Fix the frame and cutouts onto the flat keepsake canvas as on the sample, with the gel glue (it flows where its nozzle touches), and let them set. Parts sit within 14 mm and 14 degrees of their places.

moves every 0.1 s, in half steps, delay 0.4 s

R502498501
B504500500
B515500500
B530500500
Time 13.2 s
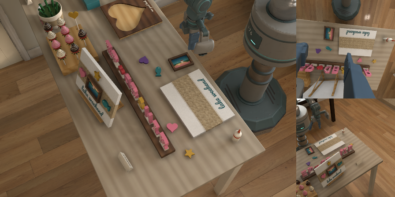C560 R532766463499600500528500404090e607665511

B543500499
R496500502 B551500499
B553500499
B552500500
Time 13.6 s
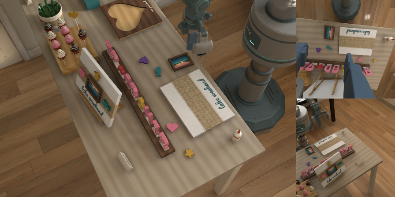C560 R529765462499600500528500404090e604665510

B546500500
B535500500
B521500500
hold
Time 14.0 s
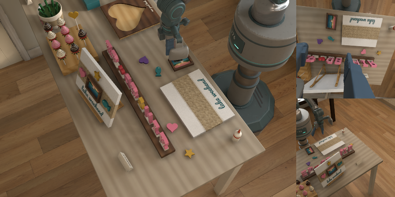C560 R507766456500600500528500404090e584665504

hold
hold
hold
hold
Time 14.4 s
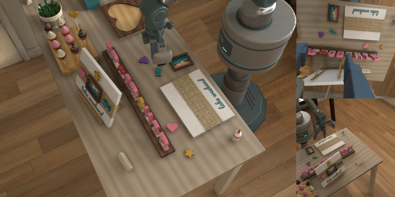C560 R495766453500600500528500404090e570665500

hold
hold
R486494498496490505496
R464490493495478509486
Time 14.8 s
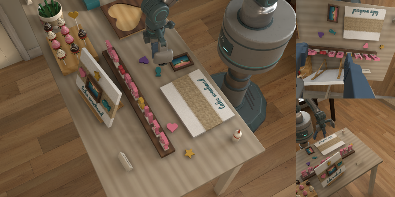C560 R495766453499600500528500404090e570665500

R441486488494466516500
R422482483494456522488
R414478480496450526500
R411478481501448530490
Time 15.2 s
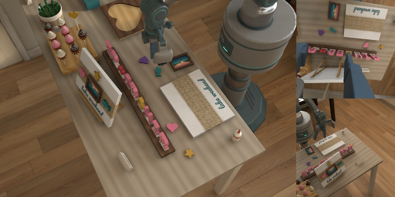C560 R493765452497600498533499406087e569665500

R409476482504448532500
R411476481508450533493
R411476481514450533500
R412478479516452533500
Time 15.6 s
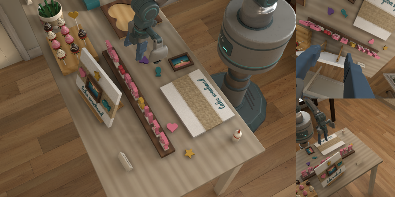C560 R476762448483598492562505422062e565668499

R413478478521454534500
R416478477525454532500
R419478474529456531500
R419478474532458530500
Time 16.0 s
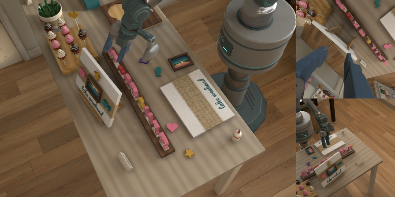C560 R456757444464593490583527451049e560673497

R423476473535460530500
R426474472538462530500
R430474474539466529500
R436476476537470524500
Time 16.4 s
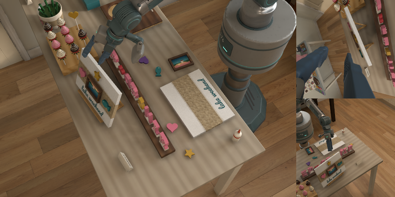C560 R438753438447585493585552488049e553681492

R451482484530478518500
R467486490521486513500
R486490498511494509500
R499494502
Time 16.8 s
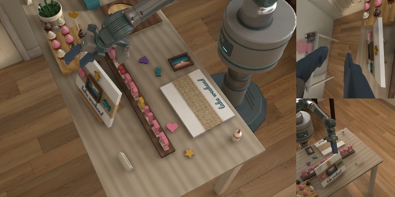C560 R421748432433574499571565527049e546693485

hold
hold
hold
hold
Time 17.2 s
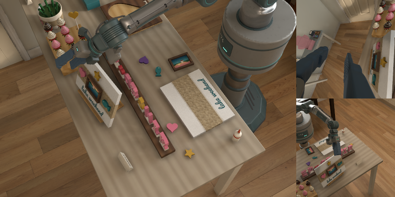C560 R415747430427569503563565542049e542702481

R505496504
R505494507
hold
hold
hold
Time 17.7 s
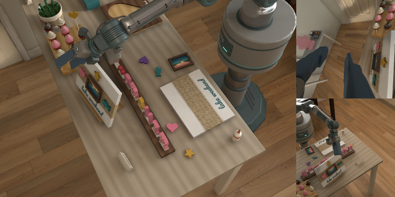C560 R415746430427569503563566542049e542702480

R525502498497498495500
R552508495492496491500
R584508489485496487500
R608514483479496484500
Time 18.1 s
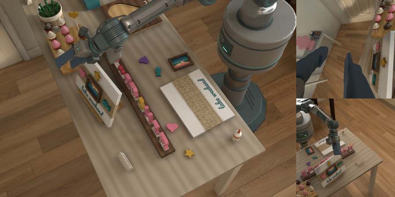C560 R415746430427568503563566541049e542701481

R620516478473498482500
R625518476470500482500
R627518476469502484500
R628518478468504482500
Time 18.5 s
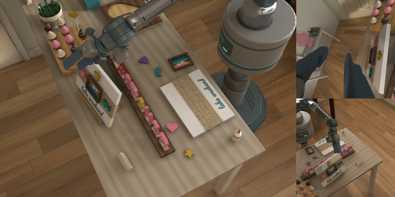C560 R425748428431573497566564539049e548691483

R628516478465504483500
R626514480465506483500
R628514484466510484500
R628514487466512484500
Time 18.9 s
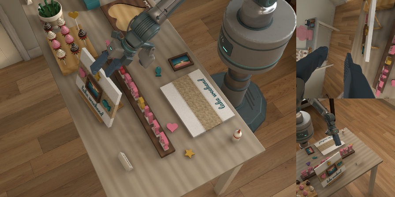C560 R451752422439577481573564526049e563674489

R628516490465512483500
R626516493466512481500
R626516496468514482500
R625518497469514484500
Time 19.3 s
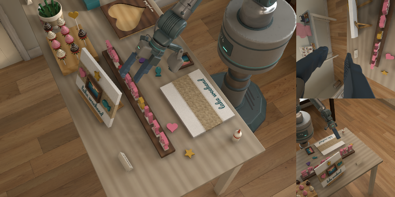C560 R478756417446576464580559506049e577663496

R626522498472516484500
R627528497473514482500
R627536497476512482500
R623542499479512482500
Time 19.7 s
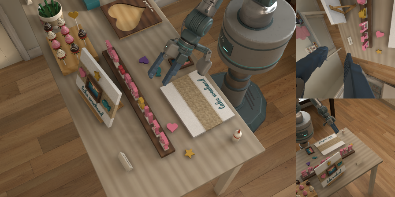C560 R505760416451571450586548484049e589656502

R618550499483510483500
R613558498488508484500
R608568498490508484500
R605574498493506486500
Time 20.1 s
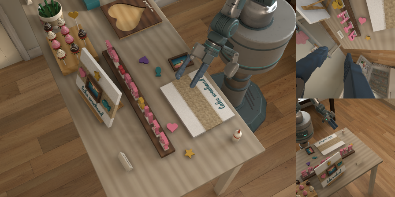C560 R531767416453566442588532465049e598653505

R599578499496506489500
R595582498497508492500
R587588494495508493500
R580592487494510498500
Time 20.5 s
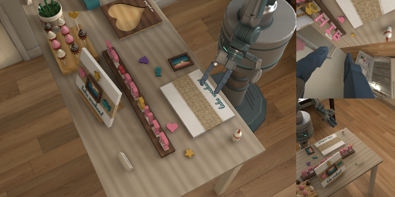C560 R555780415455565439588518455049e602655497

R572594475490512502500
R566592464483514507500
R556586454474518509500
R546576447467520511500
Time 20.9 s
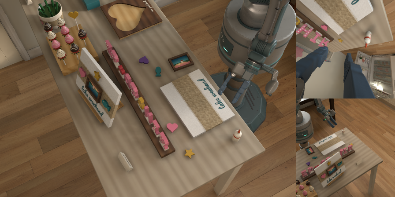C560 R575798414456566439585511449049e608664477

R534554458471516509500
R524530473476510506500
R512510486486504504500
hold
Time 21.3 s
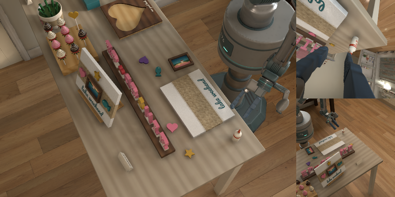C560 R589818406446556438578507438049e624687451

hold
hold
hold
hold
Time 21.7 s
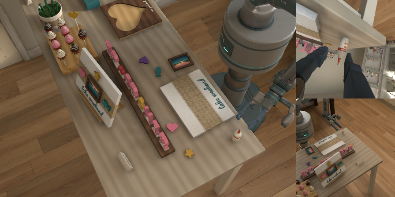C560 R594827399437542435572500431049e636705441

R498498499
hold
hold
hold
R489508491
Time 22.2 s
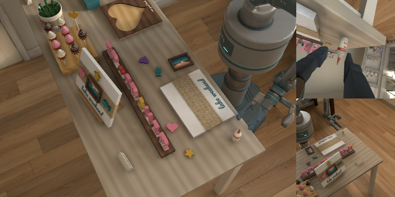C560 R594827398438542434573500431049e636705441

R479520476
R468530464
R465530458
R468524464
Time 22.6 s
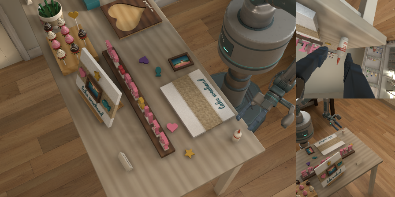C560 R594827398438542434573500431049e635705441

R475514473498500499486
R487506491
R493500502
hold
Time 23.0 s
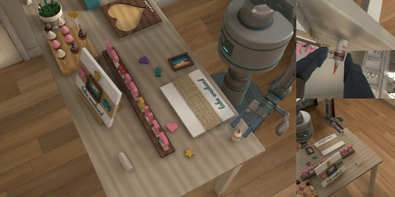C560 R588833390437542435572501431049e629711437

hold
R500496503500500500485
hold
hold
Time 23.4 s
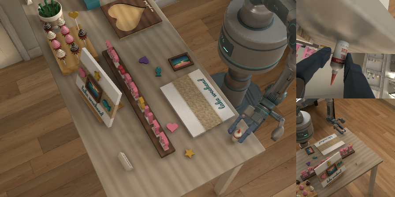C560 R584835387438542434572500431035e625714436

hold
hold
hold
hold
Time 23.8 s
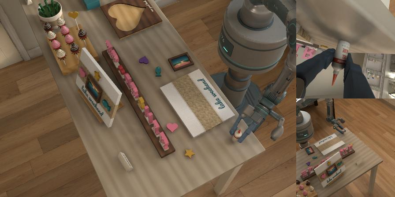C560 R583835387438542434573500431029e624714436

hold
R502498504
hold
R503496503
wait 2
R499476504
R496454507498500499500
R484444521489504491500
R471448533480506480500
R462464541471508469500
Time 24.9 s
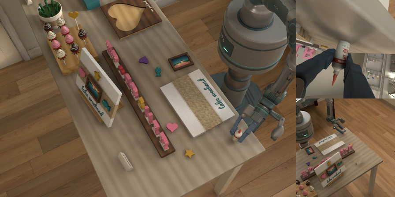C560 R584835387438542434572500431029e624714436

R458480545463510463500
R459492547462512459500
R461494548463512457500
R461494548463512457500
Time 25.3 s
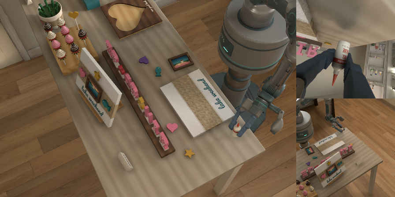C560 R580825391440542432571489430029e620704440

R459494547464512456500
R459494547467512455500
R458494548468512454500
R459494547468510454500
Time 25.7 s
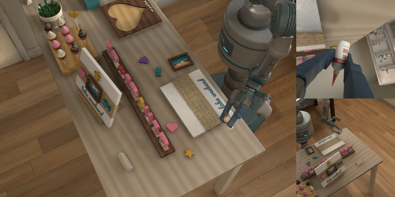C560 R571823401446540426556451433029e606703441

R459494547470510452500
R461494548471510451500
R461496548471510451500
R462496547472510449500
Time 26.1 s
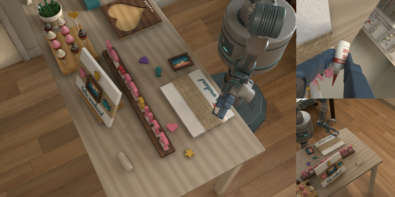C560 R562822411453537420528420446029e587706444

R462496547474510451500
R461496548475510449500
R461498548475510449500
R461500548477508448500
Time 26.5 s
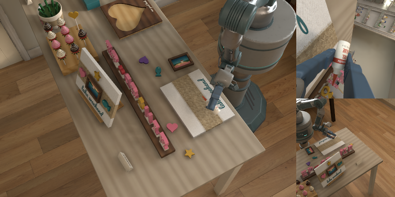C560 R554822421460535415492406465029e565709453

R462500547478508449500
R462498547479508448500
R464498548479508448500
R465498546482508450500
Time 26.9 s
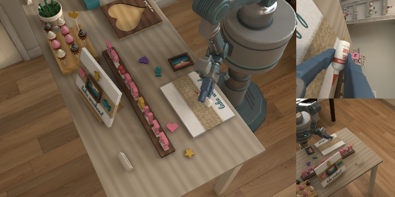C560 R545822431466532412455412486029e545712469

R468498543485506453500
R475496531489504464500
R484496521493504478500
R494496510496502489500
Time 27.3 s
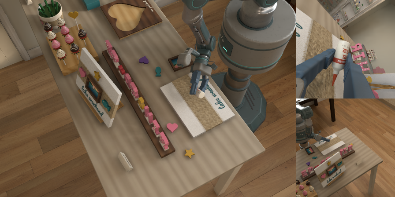C560 R536822441473529408423436502029e531713489

hold
hold
hold
hold
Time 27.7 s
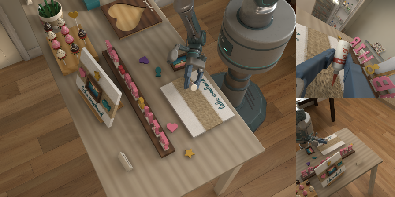C560 R531822448477527407409459510029e526712503

R503498500
hold
R501498498
hold
R503498500
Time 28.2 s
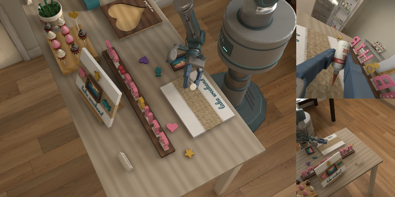C560 R530822449478527406409461510029e526712503

hold
R502500501
R499512502
R499526502
R500530500
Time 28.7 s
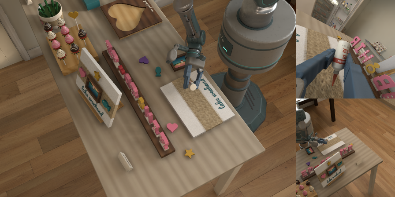C560 R531822448478527406409461510029e526712503

R502526501
R502520501
R502510501
R503490500
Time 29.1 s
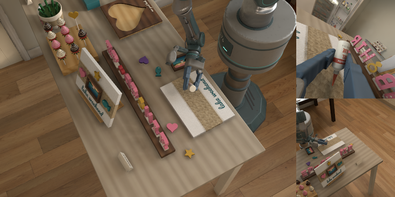C560 R530826448478527406409461510029e525716503

R507472492
R519472472
R532482448
R537494437
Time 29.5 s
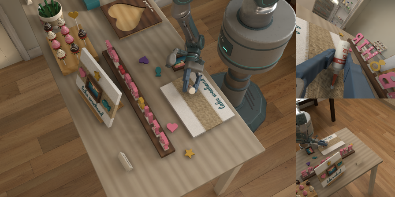C560 R530830448478527406409461510029e523721502

R534502440
R524512460
R513520482
R504520498
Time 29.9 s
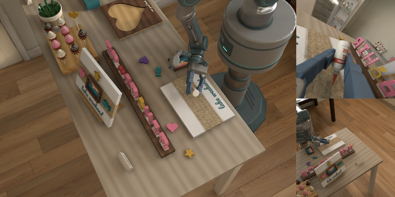C560 R534825440478527406409461510028e528716494

R502510501500500500500
R500488500
R494468492
R474470472
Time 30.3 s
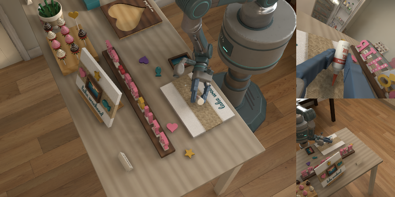C560 R538829433478527406409461511028e533719481

R453484451
R442496439
R445500441
R462510462
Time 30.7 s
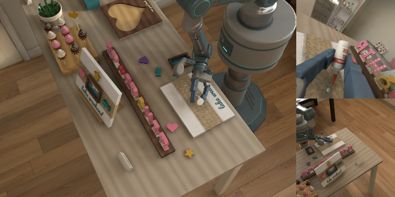C560 R537826431478528407409461510028e534718481

R482520481
R495522496
R500514500
R505490504
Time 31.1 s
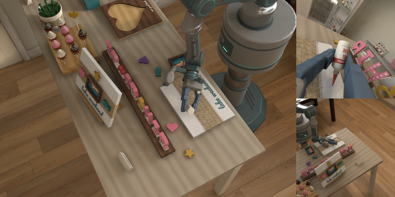C560 R525826418478527406409461510028e537714478

R513468506
R543468511
R572482515
R583494517
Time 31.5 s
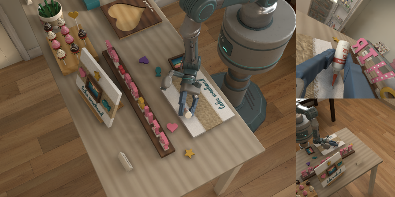C560 R524830417478527406409461510028e537718476

R581500517
R558512513
R532522506
R513522503
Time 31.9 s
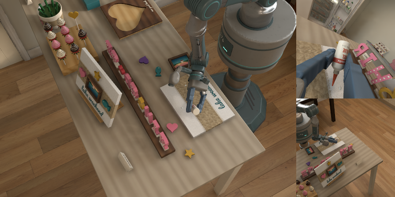C560 R534825419477528407409461511028e540713474

R503514503
R503490500
R507470492
R519470469
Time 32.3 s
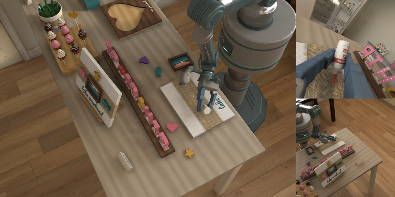C560 R545829421477527407409461511028e543719467

R533482444
R539494431
R537500437
R523510459
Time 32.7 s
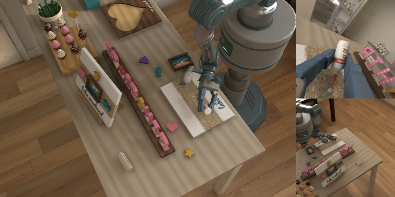C560 R546826419477527407409461511028e544718466

R512520484
R504520498
R502514501
R502492501
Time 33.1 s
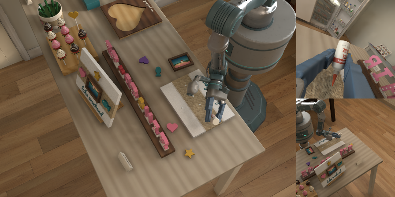C560 R553826405478527406409461510028e558715455

R503474503
R503466503
R500468503
R499478502
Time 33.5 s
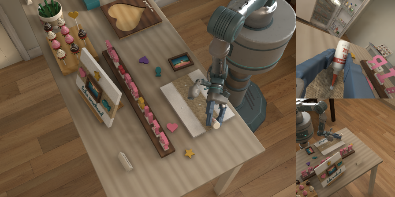C560 R554830404478527406409461510029e560719452

hold
hold
hold
hold
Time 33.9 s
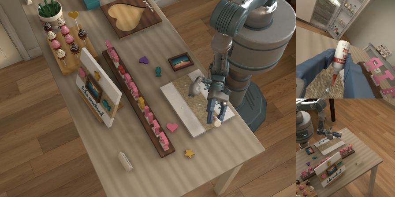C560 R554824404478527406409461510029e561714453

hold
R502496504
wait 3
R504498501502500510500
R510498498506498521500
R517498496511496533500
R518498495516496543500
R519500493518496550500
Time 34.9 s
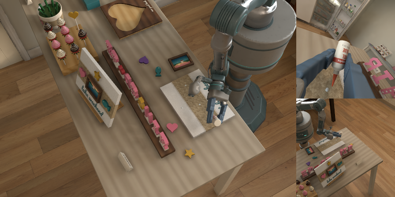C560 R554824404478527406409461510029e561713454

R522502493518494553500
R522502493521492552500
R522502493522492551500
R524502491522494551500
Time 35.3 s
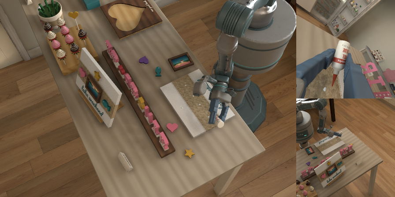C560 R556824403473529408420440504029e567712450

R524504491525492551500
R522502490526492549500
R521500491526492549500
R522500493526492549500
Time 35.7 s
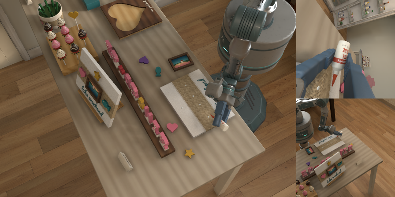C560 R561825400466531411449415489029e577712445

R522498490527490548500
R522496490530490548500
R521496491530490548500
R522496493532490546500
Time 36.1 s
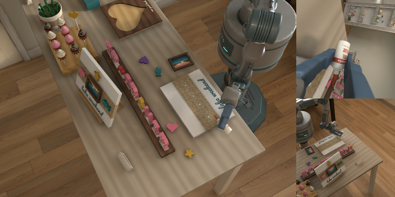C560 R566826398458534416485406470029e589711441

R522496490533490545500
R522494490533488545500
R522494490534488543500
R522494490535488542500
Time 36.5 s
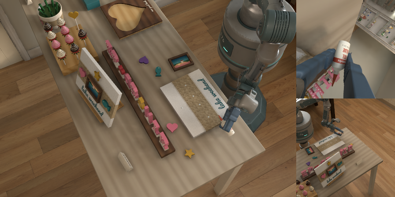C560 R570826395452536420521416450029e600709439

R522494490535488542500
R522496490535486542500
R525498490537486540500
R526506488534488535500
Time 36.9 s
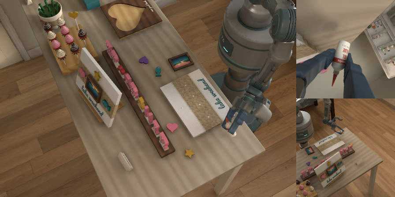C560 R574826393445539426549443434029e610707439

R526516488529490528500
R521530491518494516500
R515540495
R507534498
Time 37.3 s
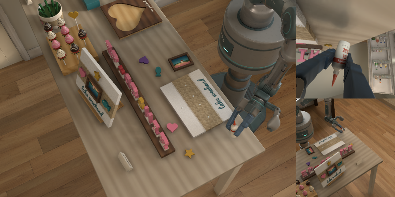C560 R579826390440541431568481429029e619705439

R503522500
hold
R500500503499500502520
hold
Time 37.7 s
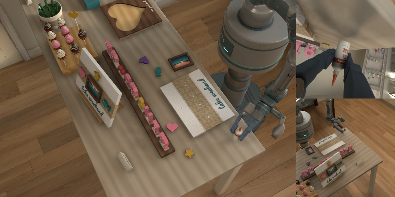C560 R584832388437543435572500431029e624711437

R502500504500500500500
hold
hold
R502496501
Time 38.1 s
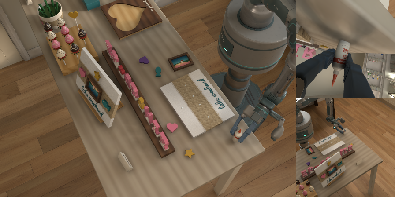C560 R584835387437542434572500431029e625714436

hold
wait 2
R514488512
R528474522
R544458535
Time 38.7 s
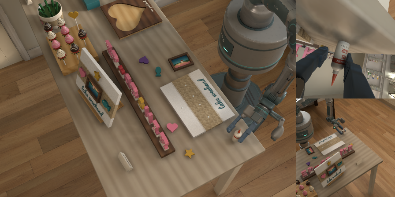C560 R584836387437542434572500431049e625714436

R548444542501500498503
R544422528502500494503
R530406505506502490504
R484414478509510487500
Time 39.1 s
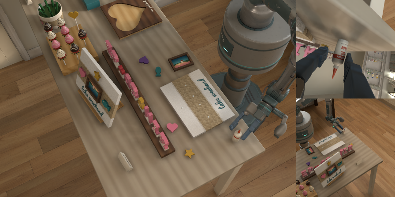C560 R588832390438542434572500431049e627712437

R436434458507518485500
R403458447507524485500
R394474448507526485500
R392492454506526484500
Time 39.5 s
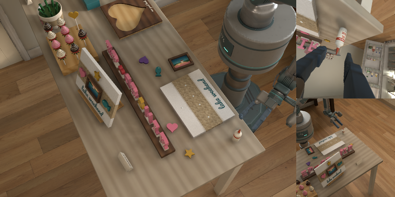C560 R596816394439548436572498430053e633694447

R391508458505524486503
R392526462505524486500
R396540465503522484500
R402554470503522484500
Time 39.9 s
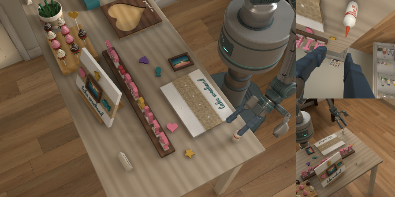C560 R575808383435558451558495419053e619684453

R406562474503522484500
R413564478502520486500
R422562483502516489500
R441550488502512491500
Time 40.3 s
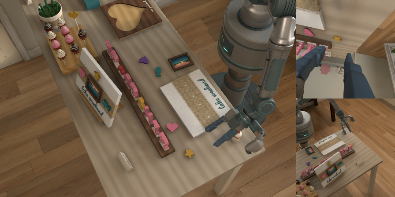C560 R551815375435568464542492409056e604690449

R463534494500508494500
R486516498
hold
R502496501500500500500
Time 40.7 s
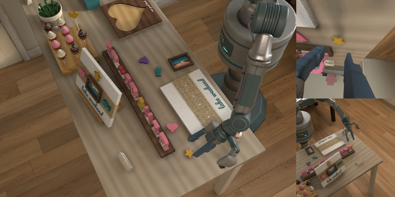C560 R533829370439575475528491404056e592705443

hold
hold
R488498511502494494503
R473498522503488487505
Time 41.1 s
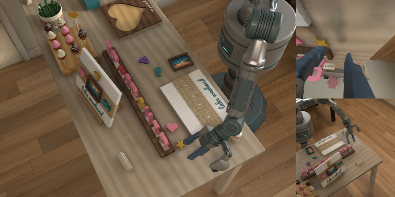C560 R529833369439576477525490404056e588710441

R462498538504482483500
R461500551507478480500
R473498546506480484500
R485496532504488490500
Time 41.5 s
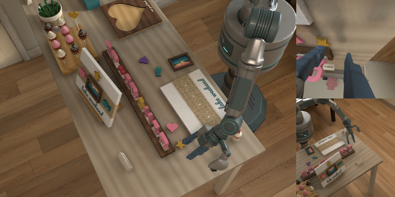C560 R528833370442578476527491404056e587710442

R498498517501494496500
R501498508
hold
hold
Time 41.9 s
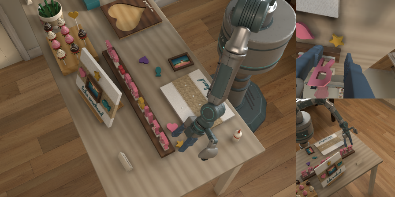C560 R520833378456585472540491409061e577704449

hold
hold
R502498504
hold
hold
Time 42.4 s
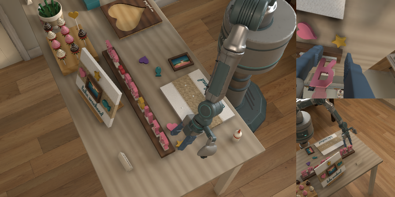C560 R520833380458586472541490409061e575703450

R502498504
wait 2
R503512503
R505528504
R505534504
R503528503
R503522503
R502516504500500500490
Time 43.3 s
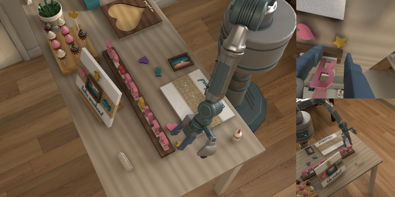C560 R520834380458586472541490409061e575704450

R502508507
R499500507
R500500506
R502500501498500499460
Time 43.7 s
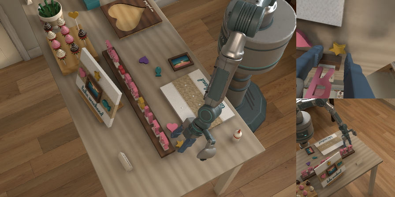C560 R520841380458586472541490409061e574709448

R502500501498500499460
R501500498497500500490
R501500498497500500490
R502500501498500499490
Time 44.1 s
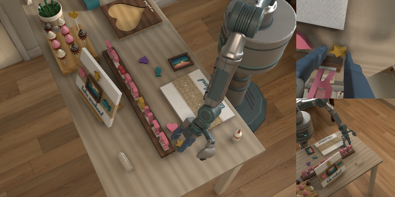C560 R520842381457586473541491409051e574709447

R502500501
hold
hold
hold
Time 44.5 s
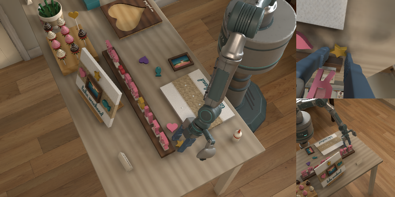C560 R520842381457586473541491409045e574709447

hold
R503480503
R503462508
R504454532500496500500
R507464556500494500500
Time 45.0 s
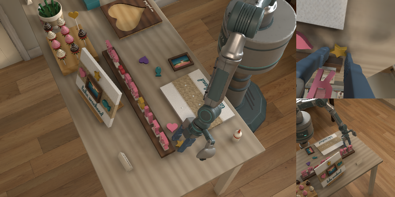C560 R520842381458586473540491409045e574709447

R506480566500492500500
R507492565500494500500
R507496565500494500500
R505494571500494500500
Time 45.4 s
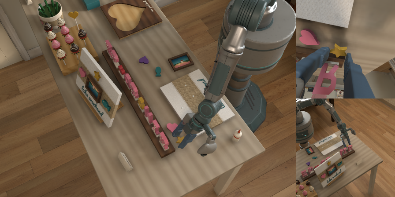C560 R521836385458586471542491410045e574704450

R501486581500494500500
R502478589500492500500
R508482594500490500500
R515492590503492500500
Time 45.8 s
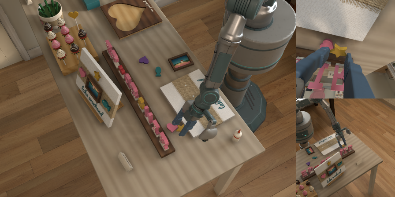C560 R522834398460586469547490412045e573696456

R516502570503494500500
R517504547500494500500
R510502525500496500500
hold
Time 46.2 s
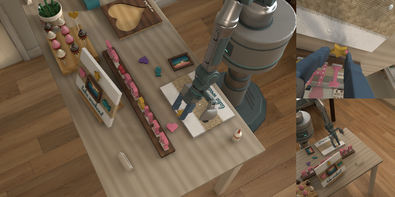C560 R523831417462586466552490415045e569688465

hold
hold
R502498501
hold
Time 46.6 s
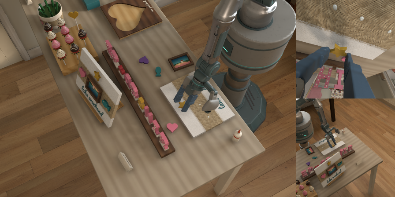C560 R526831425463586465555490417045e568685469

hold
R500496500
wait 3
R500512506503500503500
R499528507506500505500
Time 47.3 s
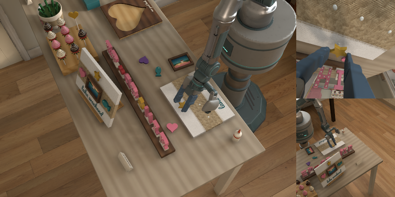C560 R526832425463586465555490417045e568685469

R500530506
R500520503
R502508504
R503502503500500500510
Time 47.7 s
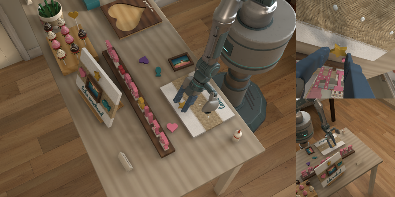C560 R525834425462586467555492417045e567686468

R503498503500500500509
hold
hold
hold
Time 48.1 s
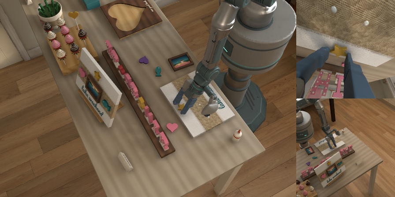C560 R525838425461586468555494417045e566691465

hold
R502476501
R505458504500498500496
R509460524499486502500
R512476550500472503494
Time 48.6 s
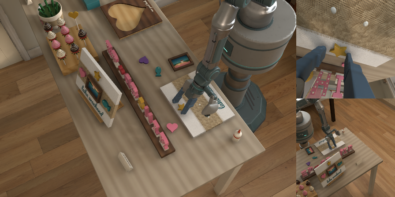C560 R525838425461586468555494417054e566691465

R515490574500460503500
R517498587497450503493
R517500597497446503500
R516498604497444503493
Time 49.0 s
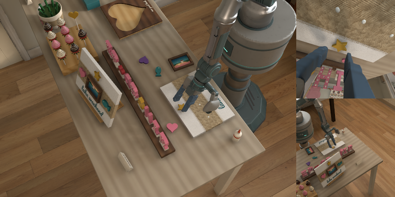C560 R526832427462586466559494419050e567685469

R517496608497444503500
R523496610496442502500
R528498612496442502500
R529500613496446502500
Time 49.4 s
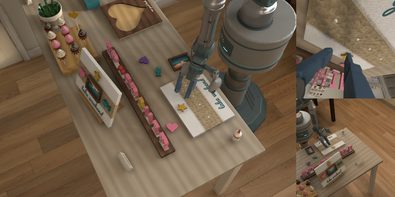C560 R529831445474585454583496444037e557683483

R529502610497448503500
R529502610497450503500
R527502606499452502500
R527502600497458500500
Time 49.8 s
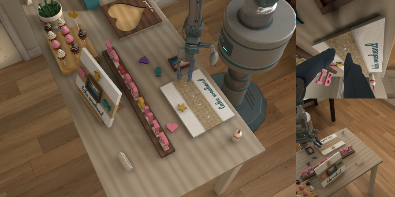C560 R534831468494583445599497484030e544683506

R521502579499468502500
R514502554500478500500
R507502525503488500500
hold
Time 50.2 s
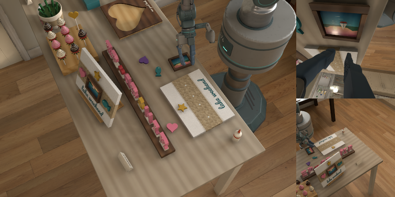C560 R540831492513581443598500521030e539684529

hold
hold
hold
hold
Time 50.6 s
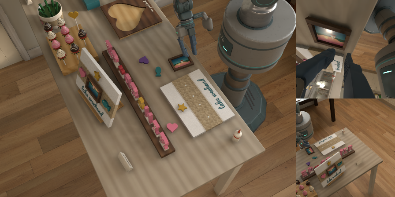C560 R544832505523581445592500538030e538686539

R500498497
R501498496
hold
hold
hold
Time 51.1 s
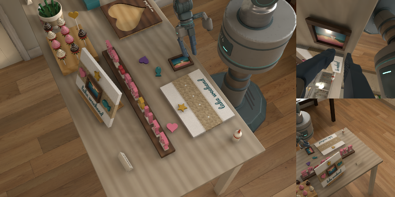C560 R544832505523581446592500538030e538686539

R503514500
R502530501500498500500
R502538501
R502534501
R503528500
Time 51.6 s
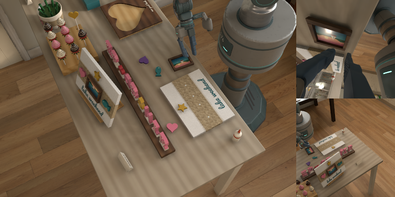C560 R544832504523581446592500538030e538685538

R503520500500500500484
R500508497
R497500497
R497498497
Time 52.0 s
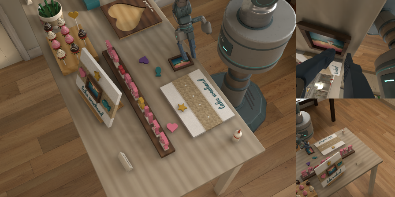C560 R543839505523581446592500539030e533693539

hold
hold
R503498500499500502486
hold
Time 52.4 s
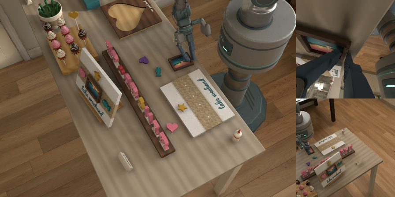C560 R543842504524581446592499539014e531696539

hold
hold
hold
hold
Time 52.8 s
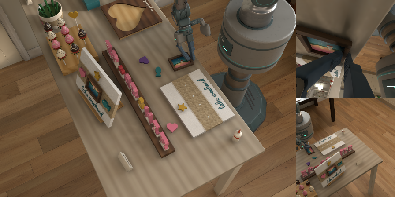C560 R543842504523581446592500539010e531696539

R501476496
R501456487502504501500
R500450457502518501500
R498454426500532500500
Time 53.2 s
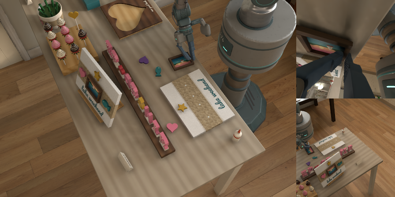C560 R543842504523580445592500539009e531696539

R495464408498542499500
R493472404498546499500
R493478404499546502500
R494482407499546502500
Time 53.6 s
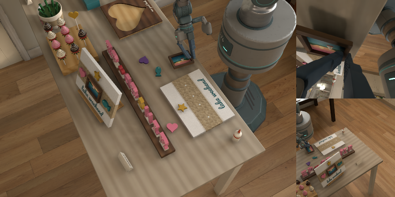C560 R542835500519581445594500534009e536688535

R492488408499548502500
R491494410499550502500
R494506413499550502500
R498514414499550502500
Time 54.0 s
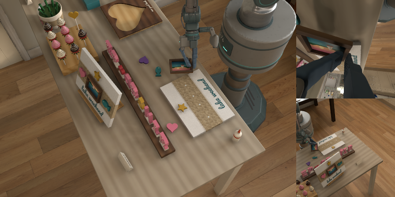C560 R540829480501581442600500502009e542682518

R507514413499550502500
R517510414500550503500
R525504416500550503500
R530502420499550502500
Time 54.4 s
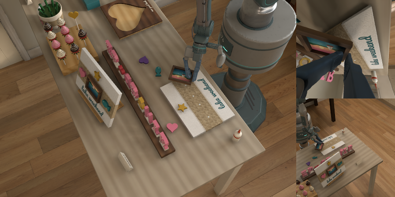C560 R538828461480581445594500466009e550681495

R529500430500546500500
R526498440500538500500
R518498458500528500500
R512498474500518500500
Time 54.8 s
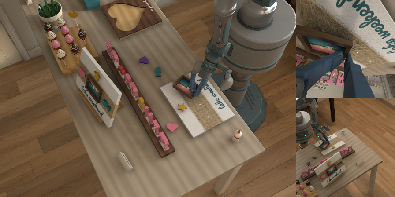C560 R541831442461581456575500434009e567684471

hold
R503496500499502502500
hold
R502498501
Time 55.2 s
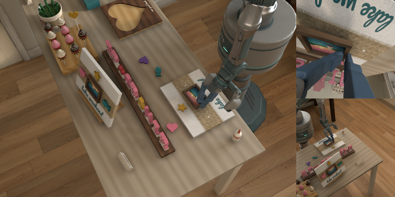C560 R546831428450581469553500415009e584685459

hold
hold
R500496506
hold
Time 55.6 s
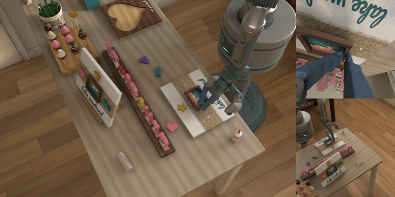C560 R547831427449581471549500413009e586686458

hold
hold
R500512506
R501526508
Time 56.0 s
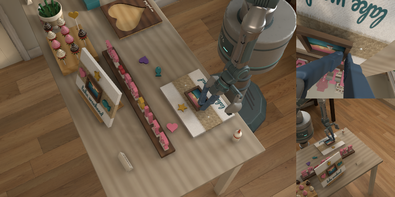C560 R547831427448581471549500413009e586686458

R499528507
R500520503
R502510504
R503502503500500500513
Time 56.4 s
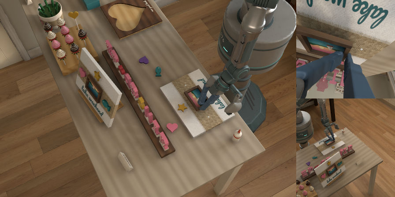C560 R547832427449581471549500413009e586687457

hold
hold
R500498503
hold
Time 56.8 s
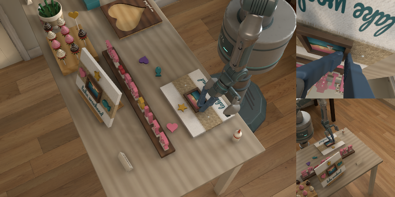C560 R547837428448581471549500413009e584691454

hold
hold
R501478498
R498460493497498500519
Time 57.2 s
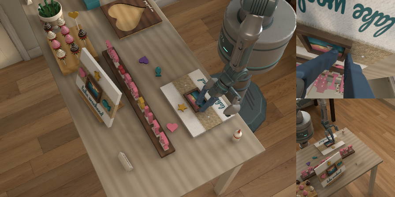C560 R547838428449581471549500413022e584691454

R470462471493492505500
R436476449489484509536
R413492432484480512500
R406498426480476514500
R409502428477476514500
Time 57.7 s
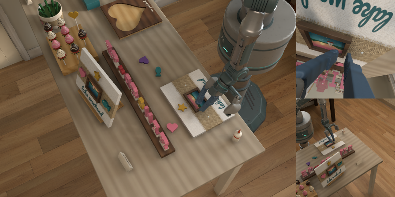C560 R546834427449580470550500413022e585688457

R416504435477476512500
R437502450482482508500
R458500469488488505500
R482498484
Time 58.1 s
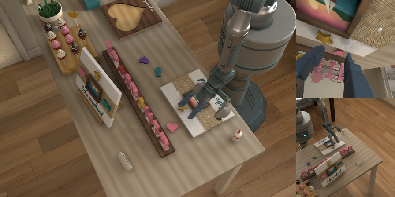C560 R529831413447572455562496421058e574692459

R496498499497498500500
R502496501
hold
R502500501
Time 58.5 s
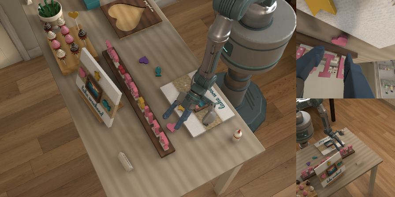C560 R515832402450562440572491431058e562700460

R500512503499498502500
R502524504
R500528506500498500500
R502526504
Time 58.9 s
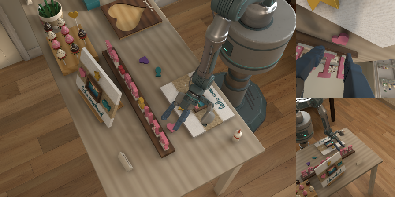C560 R514832402451562439573490432058e561701460

R500522503
R500516503500500500491
R499506504
R499502507500500500460
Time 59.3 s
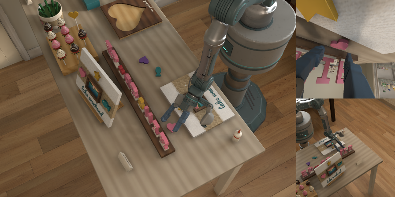C560 R514837402451561438574490433058e560705459

R499502507498500499460
R502502501498498499460
R503502503498498499490
R502502501498500499490
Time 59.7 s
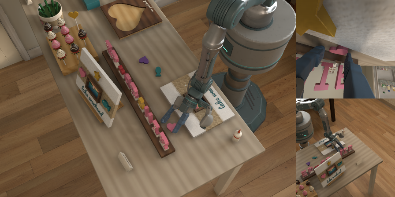C560 R513841402451561438574491433057e558709458

R503502503498500499490
hold
hold
hold
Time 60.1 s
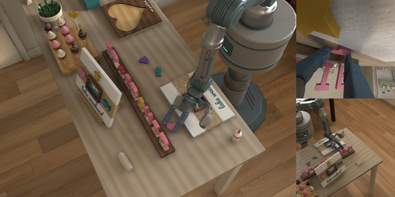C560 R513841403452561438574491433043e558709458

hold
R505478504
R510456504500498500500
R520448504500478500500
R533458508500456500500
R539468510498444499500
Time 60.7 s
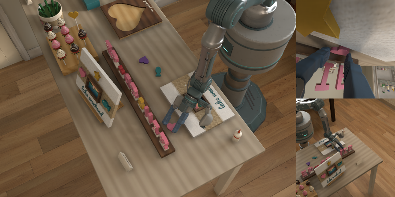C560 R513841403452562438574491434043e558709458

R546474511498440499500
R552480513498438499500
R553482515498436499500
R554486518500436500500
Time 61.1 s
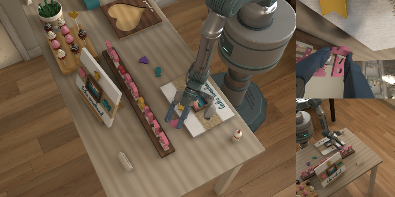C560 R518831403465561429586491450043e557701464

R554488520500438500500
R554490520500438500500
R553492522501438498500
R551492523501438498500
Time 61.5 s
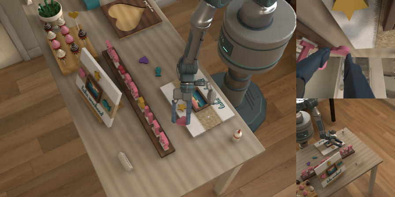C560 R529828406500561421599491493043e551698473

R551494526500436500500
R551498526500436500500
R550502528501438498500
R549506529500438500500
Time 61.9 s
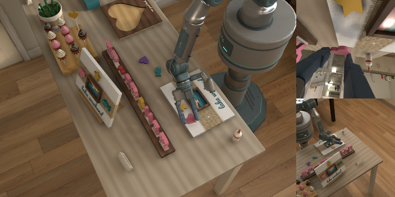C560 R540826410535561429592491538043e547699477

R546508529498440499500
R542510528500442500500
R536510529500446500500
R530508523500458500500
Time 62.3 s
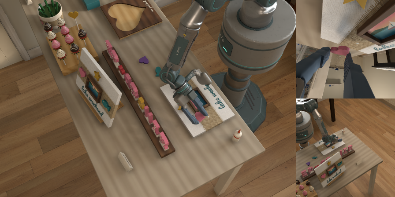C560 R551826415563562453565490575043e546703474

R520506517500472500500
R511502509
R505500504500496500500
hold
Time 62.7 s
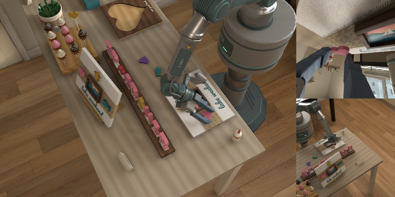C560 R559829420577561483529491595043e548710468

hold
R500512503496500502500
R500528503493500502500
R502530501494500500500
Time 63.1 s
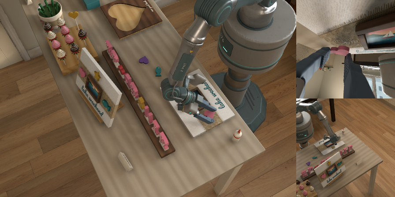C560 R561830422578561490520490598043e549712465

R500522500
R502510501499502502500
R500502503499502502510
R500500503500500500509
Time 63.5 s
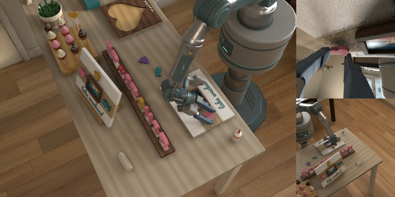C560 R561834422578561488520493598043e548714464

hold
R502500501
hold
hold
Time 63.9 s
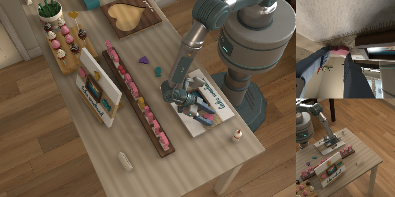C560 R561836422578561488520494598043e547716464

R502480504
R499464510499504502500
R479456530500514503497
R458458551503526505495
R438470568505540507500
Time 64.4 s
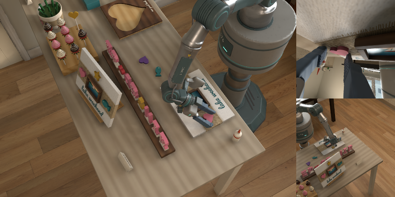C560 R561837422578561488520494598052e547717464

R427482577506548508500
R422492583506550508500
R422494583508552509496
R421498582509552508500
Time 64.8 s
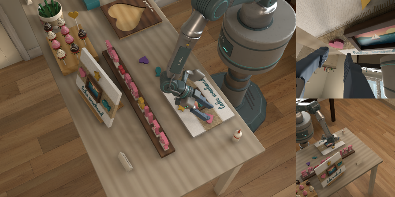C560 R556829427575563480530494595047e546707471

R419502584510552506500
R419508584510552506500
R419510584512552505500
R422512586512552505500
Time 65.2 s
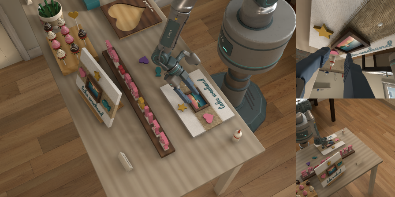C560 R540827445559569457564493577043e539697491

R425512586510552504500
R432512584511548502500
R439512577511542502500
R456510557509532502500
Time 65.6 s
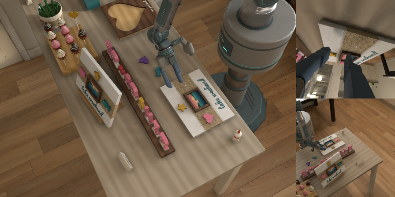C560 R522829463536574443589491545043e535694509

R473506537504522501500
R487502518503510500500
hold
R501498498502500501500
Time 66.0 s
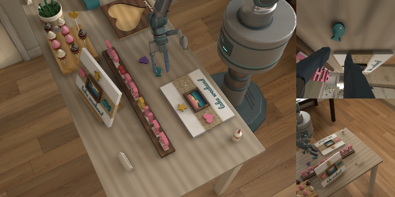C560 R507832481514579440599490510043e533693523

hold
hold
hold
hold
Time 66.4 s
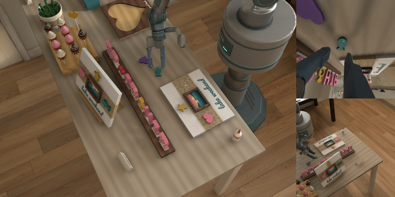C560 R503833487508580441599490500043e532693526

R503498497
R504498495
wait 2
R503498500
hold
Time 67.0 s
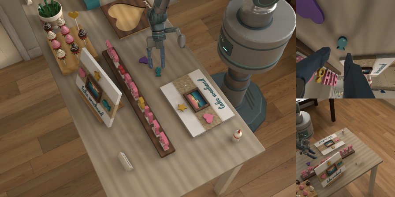C560 R503833486508580441600490500043e533693526

R502506501
R503520503500498500500
R502530501
R502530501
R502526501
R503520500
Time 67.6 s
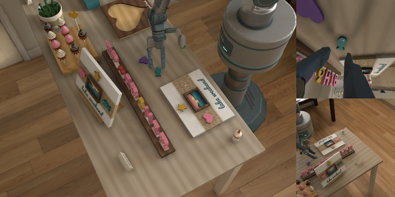C560 R503833486508580441600490500043e532693526

R500512500500500500490
R498504499
R497500500
R500498500
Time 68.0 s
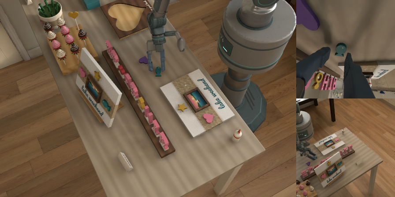C560 R503840486508580441600490501043e529699526

hold
R503496500502500501467
hold
hold
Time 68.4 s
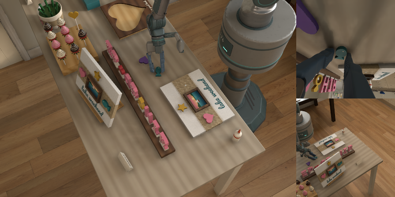C560 R502842486509580441599490501033e528701526

hold
hold
hold
R504476495
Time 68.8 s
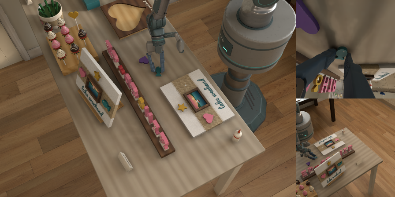C560 R502842487508581442600490501028e528700526

R507456492500504500500
R509454484500522500500
R511468478497542500500
R513482476499552502500
R511490478500554500500
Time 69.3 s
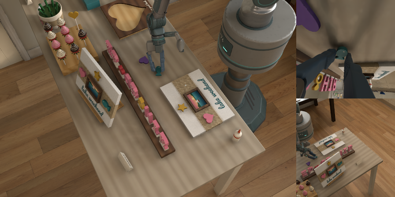C560 R502839486508581442600490500028e529699526

R511492478500552500500
R511494481500550500500
R511494481500552500500
R511494481500554500500
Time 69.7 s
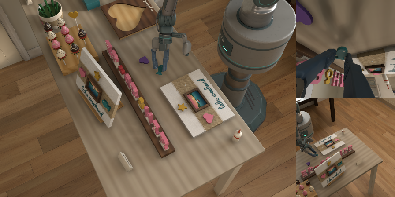C560 R504833482489580442595491470028e535690523

R514494481500556500500
R514494481500558500500
R516494482502560501500
R517494483502560501500
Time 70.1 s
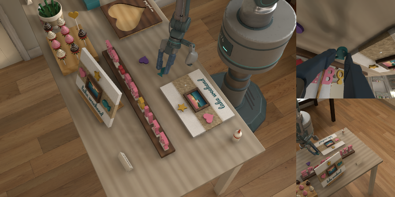C560 R506832477468581450576490436027e539687514

R519494485502562501500
R522494487502562501500
R523496488502562501500
R525498493502560501500
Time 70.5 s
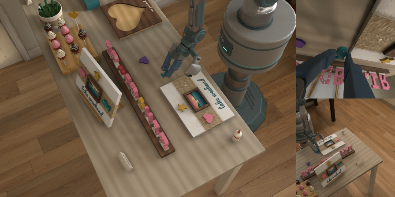C560 R510831473451581468542490410027e545685498

R527500497500558500500
R528500498499558502500
R528502501499558502500
R530502502502558501500
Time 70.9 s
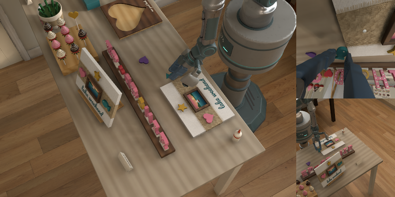C560 R514831469441581494498491400027e557684480

R531500498500558500500
R529498494500558500500
R523496488500558500500
R519494485500554500500
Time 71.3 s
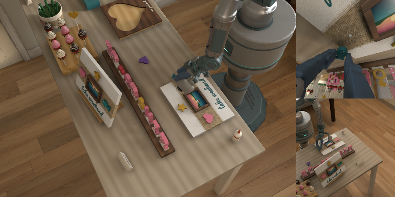C560 R520832469443580518457490411027e566686469

R515494486500542500500
R511496491500528500500
R505496497498514499500
hold
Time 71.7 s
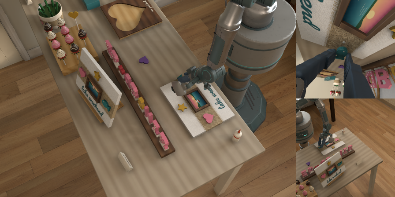C560 R525832466456580540423490437027e570689463

hold
hold
hold
hold
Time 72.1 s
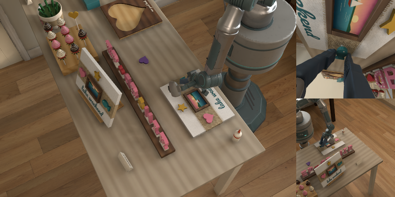C560 R527831464465581547413490451027e570691462

R499498504
hold
R500498506
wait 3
R500512503503500497500
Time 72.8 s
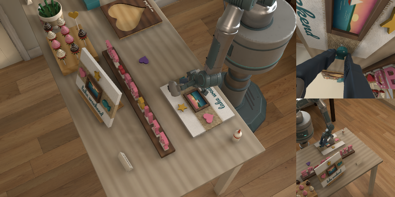C560 R527831464465581547413490451027e570691462

R502528504504500495500
R502532504504500495500
R502522504
R502510504
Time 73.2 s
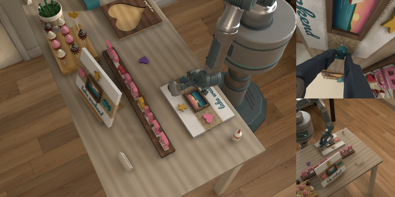C560 R527831464465581547413491451027e570691462

R503502503498500499510
R503500503498500499509
hold
hold
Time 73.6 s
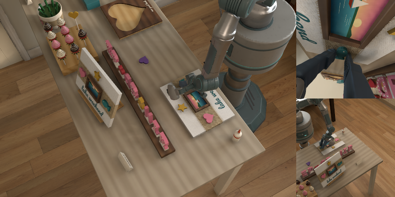C560 R527838465467580549413494451028e567696459

hold
hold
hold
hold
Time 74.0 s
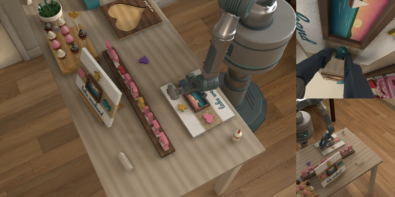C560 R527838465467581549413494451037e567696459

R499482502
R498464499502498501508
R504450493502488501500
R512446484503474503517
R517446475503460505500
R521450470505452507504
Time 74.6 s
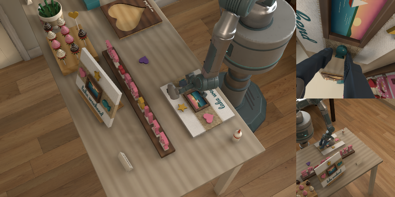C560 R527836465467581549413494451037e568696460

R521448470505450507500
R516444472505450507500
R515446473505454507500
R515452476505460507500
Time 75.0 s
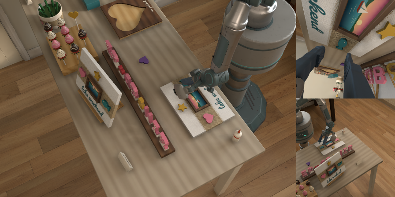C560 R529825460455579542426493433060e575687462

R513466482502470504500
R509478489500480503500
R505488497500490503500
hold
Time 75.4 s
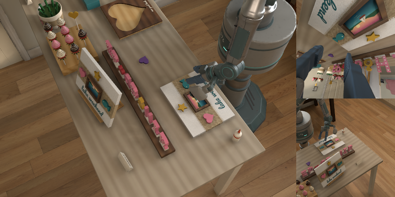C560 R533814454438575525456494411060e586678466

hold
hold
hold
hold
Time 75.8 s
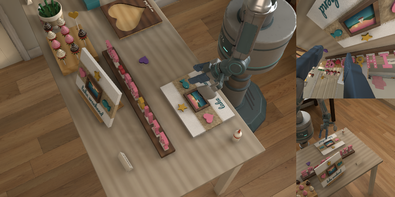C560 R534810451434573517468493406060e590674469

hold
hold
hold
hold
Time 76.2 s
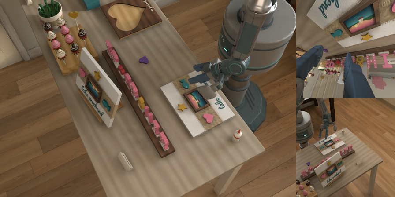C560 R534810451434573518468493406060e590674469

hold
hold
hold
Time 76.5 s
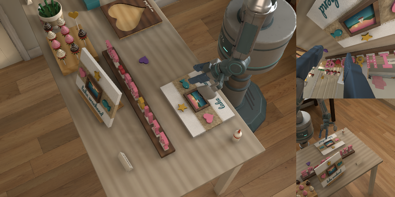C560 R534810451434573518468493406060e590674469

hold
hold
hold
hold
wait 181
done
